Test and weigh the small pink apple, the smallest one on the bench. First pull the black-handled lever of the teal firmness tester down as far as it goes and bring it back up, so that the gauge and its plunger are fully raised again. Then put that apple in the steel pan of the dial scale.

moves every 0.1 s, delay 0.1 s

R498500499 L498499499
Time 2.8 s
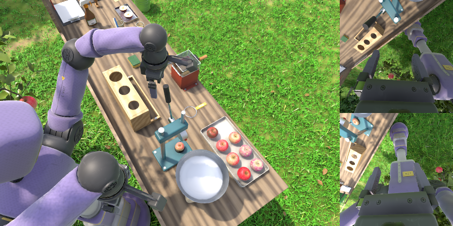C561 R473636273500600500476500403068e430604239 L492639350500600500475500403068e439611356

L502498504496501496500
L508497511490503490500
L512495517485505485500
L515493520482506481500
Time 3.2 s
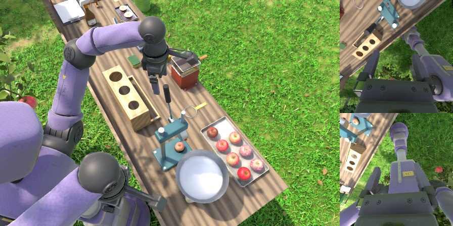C561 R473637272500600500476500403068e430604239 L496638355513598486471490405068e439615361

L515492519481507479500
L513492516481507478500
L511492512481507477500
L509492510481506477500
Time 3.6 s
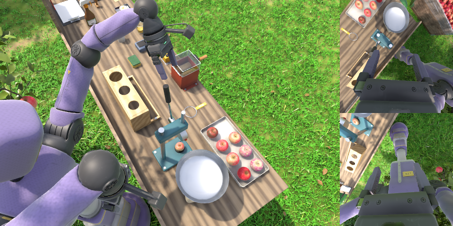C561 R473637273500600500476500403068e430604239 L503635363539581456455475414068e438625370

L506493509480506478500
L503495509480505479500
L499497509480503480500
L497499509480502480500
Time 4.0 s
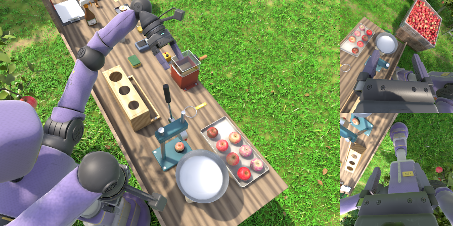C561 R473637273500600500476500403068e430604239 L506633368556547432439467427068e437639376

L496501508482501482500
R497500498 L495504506484500484500
L493506505485499484500
L492508508485498483500
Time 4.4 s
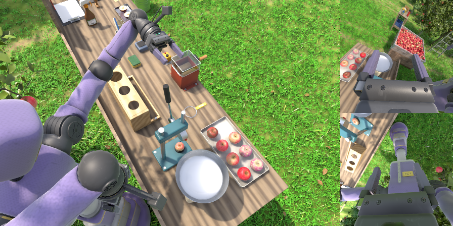C561 R473637273500600500476500403068e430604238 L505634373564511424430467436068e441661377

L490511511485497482500
L487515514484496479500
L485516516485496477500
L484516515487496476500
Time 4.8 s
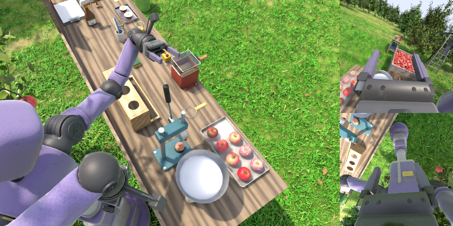C561 R473637272500600500476500403068e430604238 L501640380566473430425475439068e445680370

L483515512488497476500
L484513509490497478500
L485509506493498481500
L486507503495499483500
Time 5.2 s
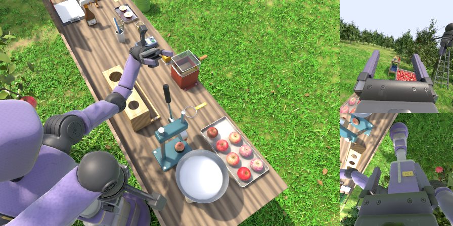C561 R473637273500600500476500403068e430604239 L495646385555442439422491438068e447688364

L490504501496499489500
hold
L496499499500500499500
hold
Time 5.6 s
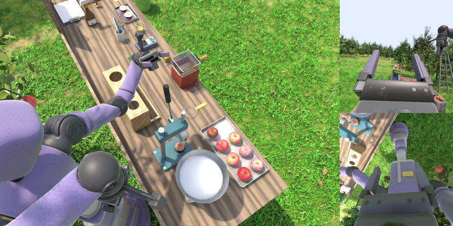C561 R473637273500600500476500403068e430604239 L493648386549435442422496438068e448689362

hold
R498501498 L498500498
R498505498e510512497 L498504498e500503502
R498510498e514521494 L498509497e502508501
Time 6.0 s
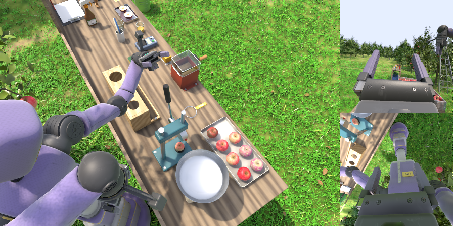C561 R473638273500600500476500403068e431606237 L492649386549435442422497438068e448690362

R498516498e514526496 L498514497e504513500
R498520499e512528497 L498519498e503516501
R497524499e512530496 L498523499e502518501
R497525499e511530497 L497523499e502518501
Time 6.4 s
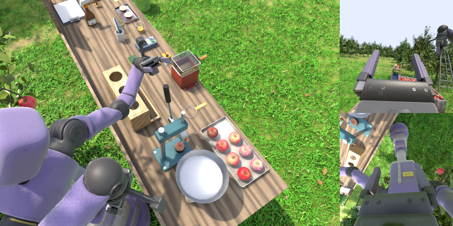C561 R473646272500600500476500403068e436617234 L493658386549435442422497438068e449698362

R497523499e510529499 L497522498e502518500
R497521499e509527500 L497520498e502518500
R497519498e507525502 L498517498e502517501
R498519498e506525503 L498518498e502517501
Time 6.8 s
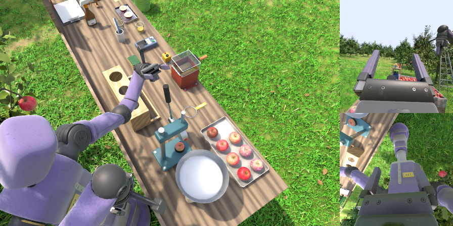C561 R473656272500600500476500403068e438629232 L493667386549435442422497438068e450707362

R498520499e507526502 L498519498e502517501
R497520499e507525502 L498519498e502517501
R498518499e505524503 L498517498e502517501
R498519499e506524503 L497518498e501517501
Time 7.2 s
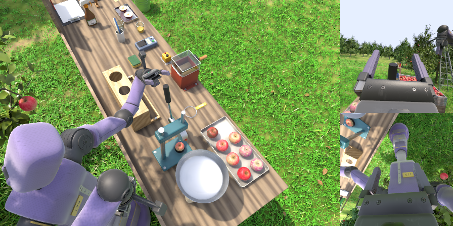C561 R473664272500600500476500403068e440637232 L493675386549435442422497438068e450713361

R497519499e506524502 L497518498e501517501
R497518498e505523503 L498517498e502516501
R498518498e505524503 L498517498e502517502
R498520499e506525503 L498519498e501518502
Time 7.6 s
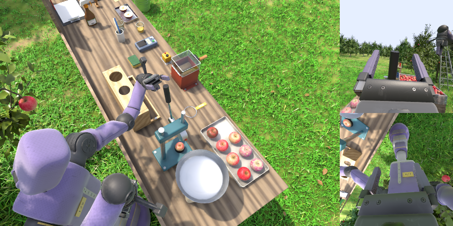C561 R473672272500600500476500403068e442647231 L493683386549435442422497438068e451722361

R498521499e506525503 L498519499e501518501
R498520499e505525503 L498519499e502517501
R498519499e505524503 L498519498e502518501
R498520499e504523503 L498519498e502518501
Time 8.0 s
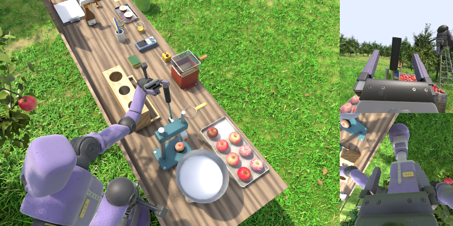C561 R473682272500600500476500403068e444660231 L493693386549435442422497438068e451733361

R497519499e503521503 L497517498e502518501
R497515499e501519505 L497514498e502517501
R497510499e500515506 L498510498e503513501
R498505499e501509505 L498504499e503506501
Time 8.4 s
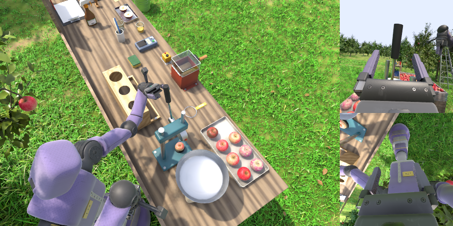C561 R473689273500600500476500403068e444668232 L493700386549435442422497438068e452741361

R498502498
hold
hold
R498500499
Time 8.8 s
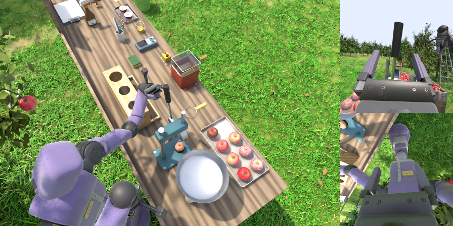C561 R473689272500600500476500403068e444669232 L493700386549435442422497438068e452741361

L498500498500500500490
L502497493
L509492485500499500481
L514488478
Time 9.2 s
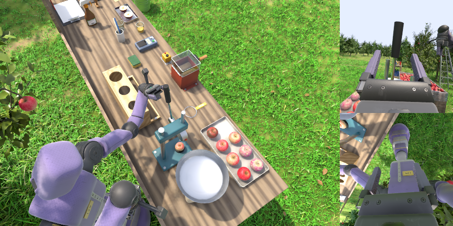C561 R473689273500600500476500403068e444669232 L495699383549435442422496437049e454742359

L515487476500498499493
L512490480
L507493487500499500480
L503496493
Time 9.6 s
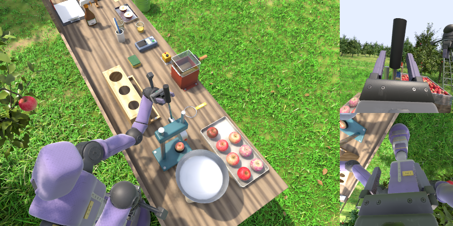C561 R473689272500600500476500403068e444669232 L501695375550435443423497436028e458744353

hold
hold
hold
L503499500498500503500
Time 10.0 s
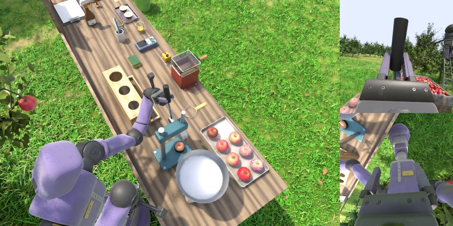C561 R473689273500600500476500403068e444669232 L501695375551435443424496436024e458744352

L511500505494500509500
L519502510491500515500
L525505513489500519500
L527509515487500521500
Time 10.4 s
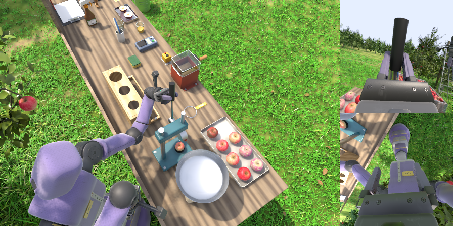C561 R473689272500600500476500403068e444669232 L509696380563440451426474438024e458742354

L527512515486500522500
L526516515486500523500
L524519514487500523500
L523522513487500523500
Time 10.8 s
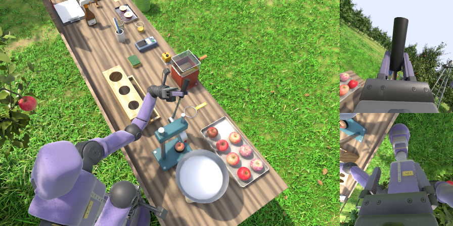C561 R473689272500600500476500403068e444669232 L521702387580455461440440447024e457740358

L521524512486500523500
L518526511487499523500
L516529509487499523500
L513531508487500523500
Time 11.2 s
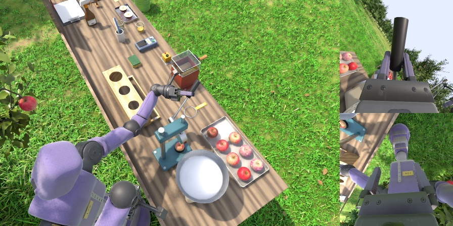C561 R473689272500600500476500403068e444669232 L530714392592477468465414462024e455737361

L511532506487500522500
L507532504487500522500
L505532503487500521500
L502530501489499519500
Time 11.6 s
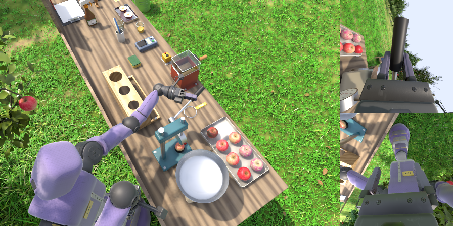C561 R473689272500600500476500403068e444669232 L535728395595502470496402481024e455732364

L499526500491499517500
L498523499492500515500
L497519498493500513500
L496515498494500510500
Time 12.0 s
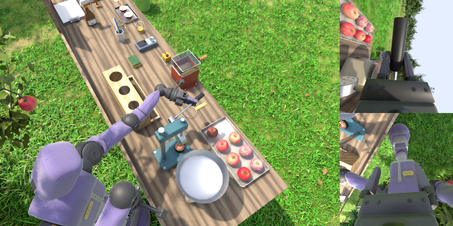C561 R473689272500600500476500403068e444669232 L535738395593520469519402494024e455729366

L496511498496500507500
L496509498497500506500
L496508498498500505500
L497506498498500504500
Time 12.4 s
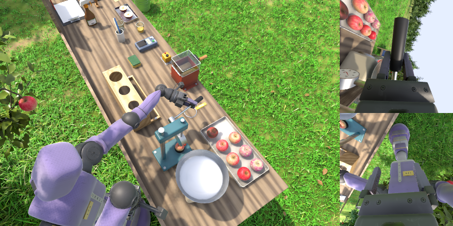C561 R473689272500600500476500403068e444669232 L534742395591526468527404499025e456726366

hold
hold
L497504498501500500500
L499496499504500495507
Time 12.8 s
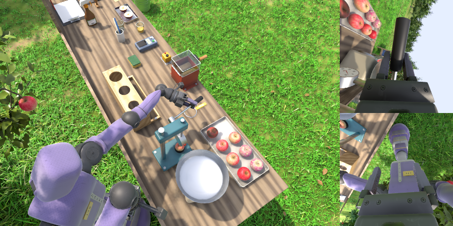C561 R473690272500600500476500403068e444669233 L534742395591526468527404499025e456727366

L500485500507501489500
L499473500510500483507
L498467498512500480500
L495464497513500478500
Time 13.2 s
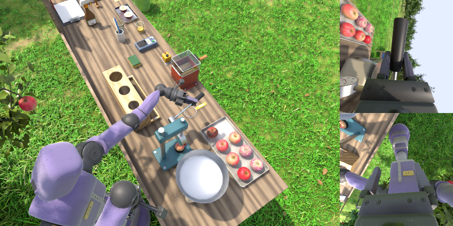C561 R473690273500600500476500403068e444669232 L535732395595510470506401486024e455731365

L492463495514500477500
L489463493514500477500
L486464491514500477500
L483466489514500476500
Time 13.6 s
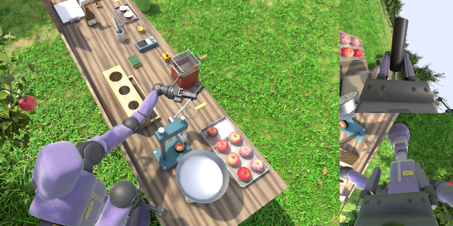C561 R473689273500600500476500403068e444669232 L532717393594485469474410466024e455735362

L480468488514500476500
L478470486514500477500
L476472485514500477500
L474475483514501477500
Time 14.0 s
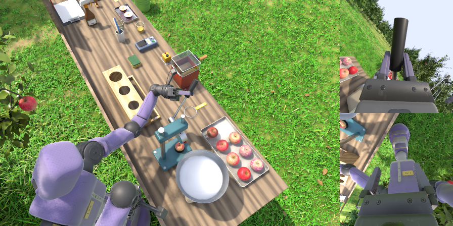C561 R473689273500600500476500403068e444669232 L524705388585461464447432449024e456739359

L472478482513501477500
L471482482513500477500
L471485482513500478500
L473489483512501480500
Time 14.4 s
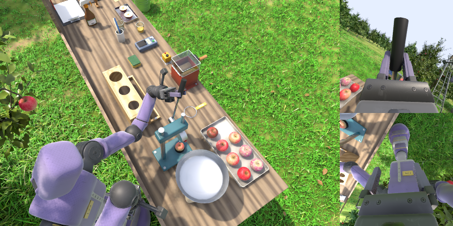C561 R473689272500600500476500403068e444669232 L513697382568443454429464439024e457742355

L476492484510501483500
L479495487508500486500
L482496488507500488500
L485497490506500490500
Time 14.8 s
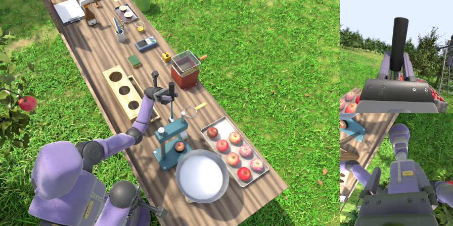C561 R473689273500600500476500403068e444669232 L504695377555436446424488436024e458743353

L488498492504500492500
L490498493503500494500
L492499494503500496500
L493499495502501497500
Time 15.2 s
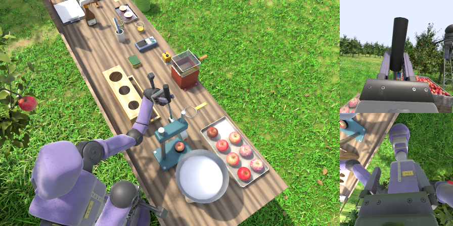C561 R474690273500600500476500403068e444669232 L502695375550435443423497436024e458744352

hold
hold
L496498497500500500500
hold
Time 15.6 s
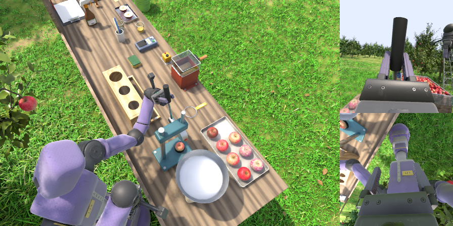C561 R473689273500600500476500403068e444669231 L501695375549434443423498436024e458744352

hold
hold
L496498497501500499518
hold
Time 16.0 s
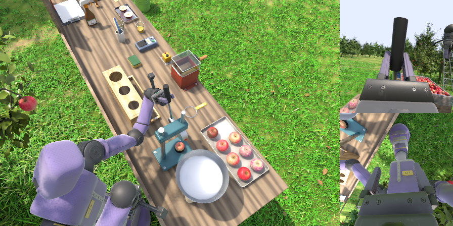C561 R473689273500600500476500403068e444669231 L502695375550434443423497436024e458744352

hold
hold
hold
L499500500
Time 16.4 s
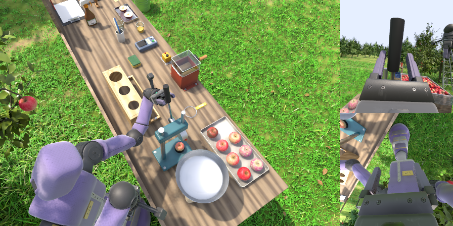C561 R473689272500600500476500403068e444669232 L501694374549434443423498436042e458744352

L498501502500500500526
L494503506500500501500
L491509508502499504500
L490520507506496509500
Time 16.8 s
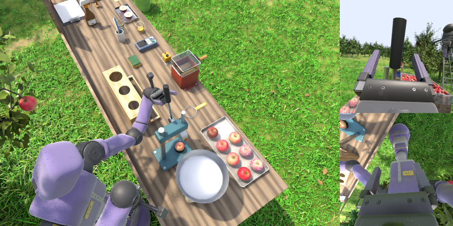C561 R473690273500600500476500403068e444669232 L499697377551436442423497436068e456744354

L491534503511494514500
L495547497514494518500e472516507
L499556494515494519500e470518503
L501559492515494519500e474516500
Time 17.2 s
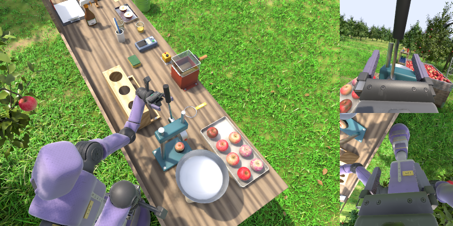C561 R473689273500600500476500403068e444669232 L498717377570463438431492428068e445751357

L502560492515495520500e473513500
L502561493515496520500e474510502
L501561494515497520500
L501561495515498519500
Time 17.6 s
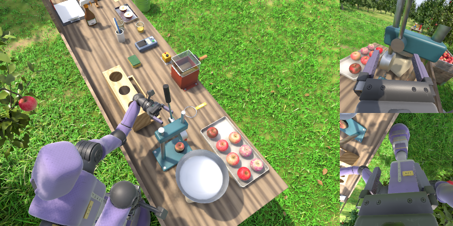C561 R473689272500600500476500403068e444669232 L499744375579500439439489421068e434756356

L501561497515498519500
L501561498516498519500
L501560498516498519500
L501559497516499518500
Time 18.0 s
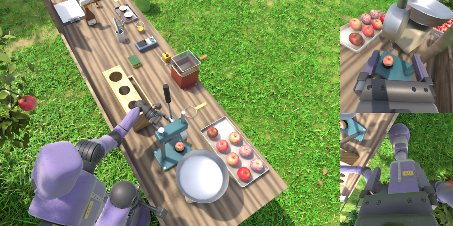C561 R473689273500600500476500403068e444669232 L500771374576536445444492418068e430758355

L503556497515499517500
L504551497514499515500
L505543496513500512500
L507534495511500510500
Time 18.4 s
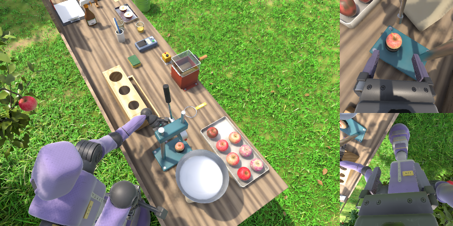C561 R473689272500600500476500403068e444669232 L502792373566560454446496416068e431758354

L506524495508500507500
L502511497504500503500
hold
hold
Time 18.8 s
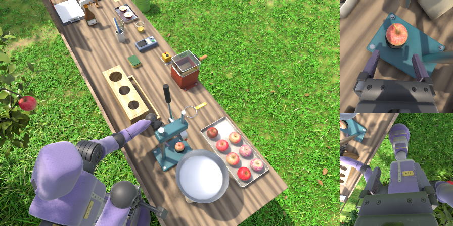C561 R473689272500600500476500403068e444669232 L505802372560569460445500416068e434758353

hold
hold
hold
L498498497
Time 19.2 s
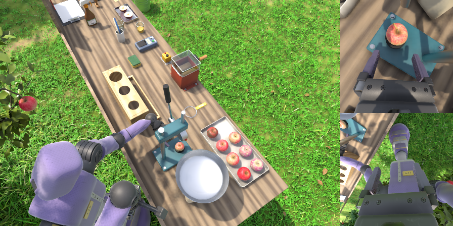C561 R473689272500600500476500403068e444669232 L505801372561569460446500416068e434758353

hold
L498498498
hold
hold
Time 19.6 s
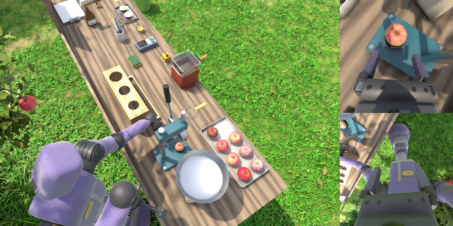C561 R473689272500600500476500403068e444669232 L504801371561569460446500416068e434758353

L508504494
L519510488
L523512485
L523511485501500500500
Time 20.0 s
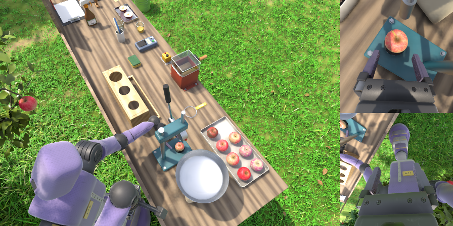C561 R473689272500600500476500403068e444669232 L512805367561569460445499416068e441757351

L518509488
L511506491
L504502495
hold
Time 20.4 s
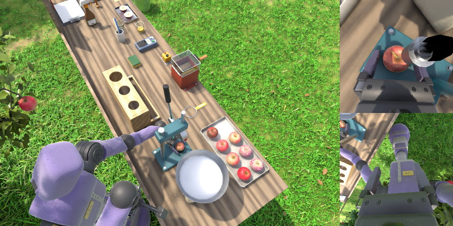C561 R473689272500600500476500403068e444669232 L518809363560569460445500416068e448754350

hold
L498498499500500500496
hold
hold
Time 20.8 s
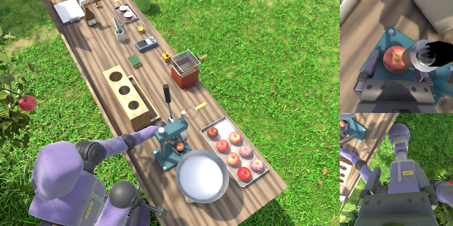C561 R473689273500600500476500403068e444669232 L518809364560569460445500416064e448754350

L498498498500500499496
hold
L497498498500500500496
hold
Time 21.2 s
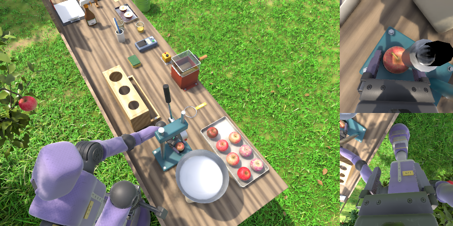C561 R473689273500600500476500403068e444669232 L518809363561569460445500416056e448754350

L498498499500500500496
hold
L498498499500500500496
hold
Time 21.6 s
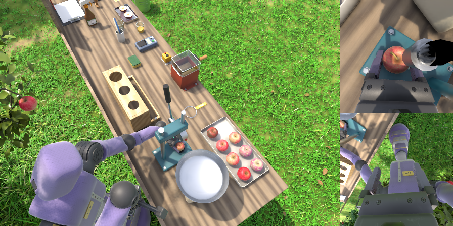C561 R473689272500600500476500403068e444669232 L518809364561569460445500416050e448754350

L498498498500500500496
hold
hold
L497497498
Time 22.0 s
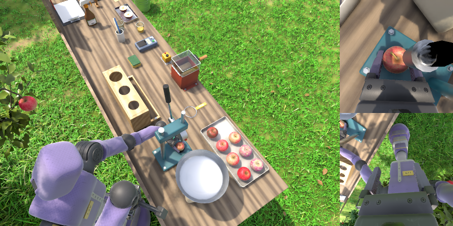C561 R473689273500600500476500403068e444669232 L518809364560569460445500416050e448754350

L497493499
L495490501
L487488505
L479487510
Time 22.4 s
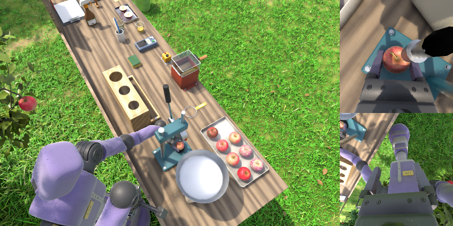C561 R473689272500600500476500403068e444669232 L516806365560569460445500416050e444756351

L471487516
L468487518
L478491511
hold
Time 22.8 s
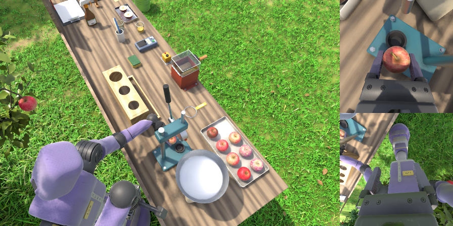C561 R473689273500600500476500403068e444669232 L505801372561569461445500416050e436758353

hold
hold
L489494495499499501500
L476489491498498502500
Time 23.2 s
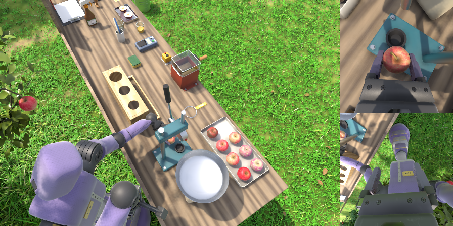C561 R473690272500600500476500403068e444669232 L504800371560569460446499416050e432759353

L465483489497499504500
L459477488496501507500e471505496
L456474482493503507500
L456473472488505506500
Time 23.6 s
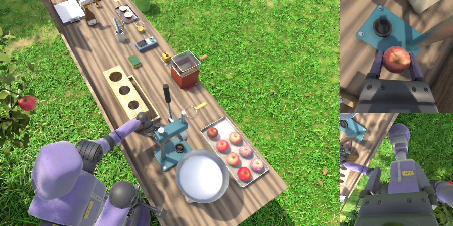C561 R473689272500600500476500403068e444669232 L487791366554572456446489416050e418762351

L461473461484507504500
L470472452483508500500e475501489
L482470446484508496500e481502487
L492467444485508495500e488502488
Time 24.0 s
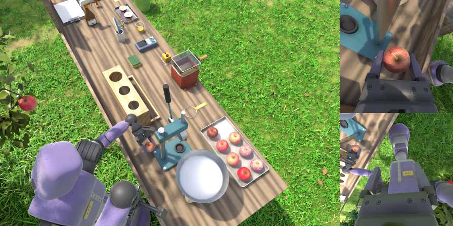C561 R473689272500600500476500403068e444669232 L474779347548560436439471427050e406763345

L503465445488508494500e497502493
L511464446492507494500e508504495
L518463448496506494500e521507495
L523463451499506494500
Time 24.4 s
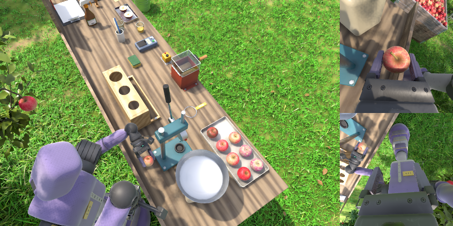C561 R473690272500600500476500403068e444669232 L479764323545549425429469437050e409764342

L527464455503505493500
L531466459506503493500
L536469465508502495500e561494501
L540473470510500496500e565487498
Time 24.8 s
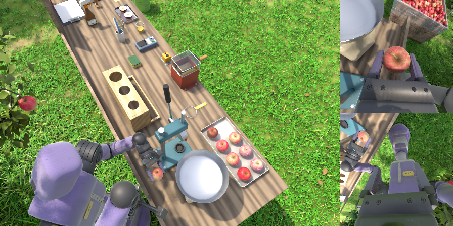C561 R473690272500600500476500403068e444669232 L493751306544552427423480439050e431764343

L545478477512498497500e563479496
L547483483514497499500e560473494
L549488489516496502500e554469491
L549494494516495503500e546467487
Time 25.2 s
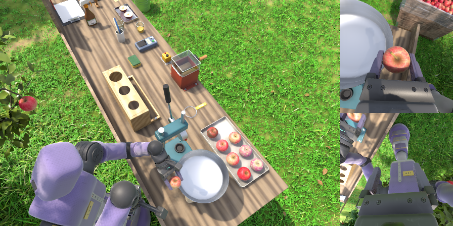C561 R473690272500600500476500403068e444669232 L514744298546566440425492434050e456753340

L546500499514495504500
L542505503512495505500
L538511507510495505500
L534517509508496505500
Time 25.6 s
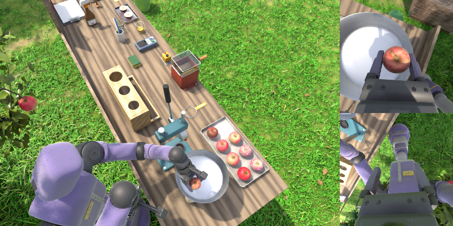C561 R473689272500600500476500403068e444668232 L533747298544579456430499429050e469741335

L528522510506497505500
L522525511505498504500
L515524510504499504500
L509521507504500504500
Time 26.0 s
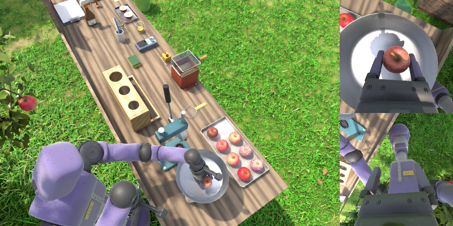C561 R473689273500600500476500403068e444668232 L544758303538585463432499427050e473735331

L504517504503501503500
L500513501503501503500
L497509500
L497505500
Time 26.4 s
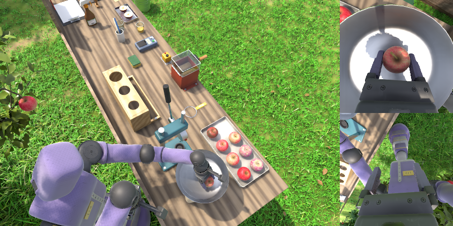C561 R473689272500600500476500403068e444668232 L546764304534588466431498428050e475733329

L497502500
hold
hold
hold
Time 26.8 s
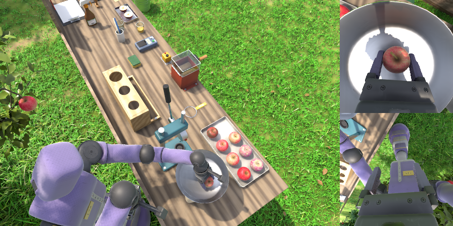C561 R473689272500600500476500403068e444668232 L546765304534588466431499428050e474734329

hold
L496500499
L495500499
hold
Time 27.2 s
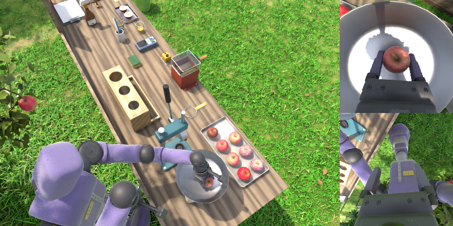C561 R473689273500600500476500403068e444668232 L546765304534588466431499428050e474734329

hold
L497499500
hold
hold
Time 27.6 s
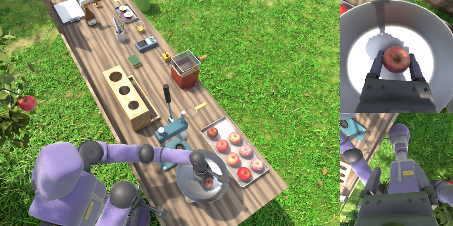C561 R473689272500600500476500403068e444668232 L545765304534588466431498428050e474734329

hold
L497499499500500500518
hold
hold
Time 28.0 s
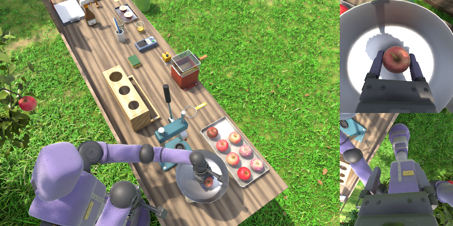C561 R473689273500600500476500403068e444668232 L545765304534588466431498428065e474734329

hold
L498498499
L499492498
L500485496
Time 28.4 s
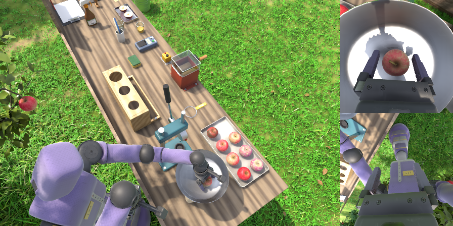C561 R473689273500600500476500403068e444668232 L546764304534588466431498428068e475733329

L502473493
L504462491
L506456490
L506456490
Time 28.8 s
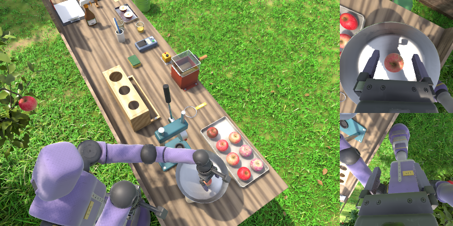C561 R473689272500600500476500403068e444668232 L549749300534588466431498428068e479723325

L504462491
L502471494
L498484497
L495494499
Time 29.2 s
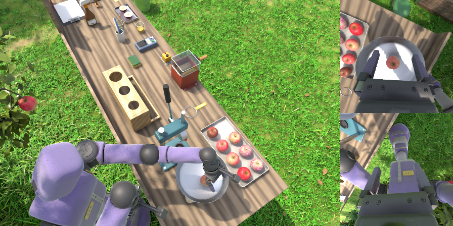C561 R473689272500600500476500403068e444668232 L552737298534588466431498428068e480707320

hold
hold
hold
hold
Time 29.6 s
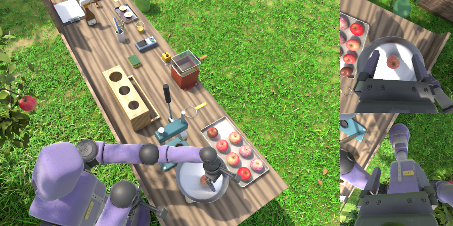C561 R473689273500600500476500403068e444668232 L552737298534588466431498428068e480707320

hold
hold
hold
hold
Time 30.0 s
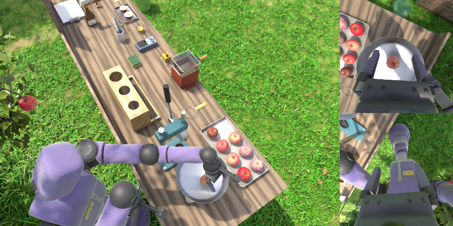C561 R473689272500600500476500403068e444668232 L552737298534588466431498428068e480707320

hold
hold
hold
hold
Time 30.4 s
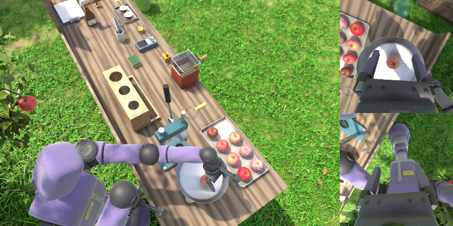C561 R473689272500600500476500403068e444668232 L552737298534588466431498428068e480707320

hold
hold
hold
hold
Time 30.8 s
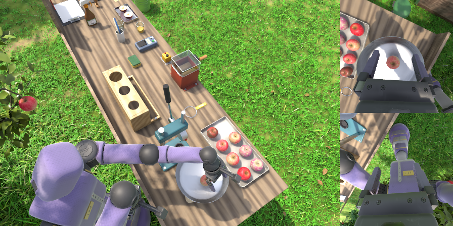C561 R473689272500600500476500403068e444668232 L552737298534588466431498428068e480707320

done
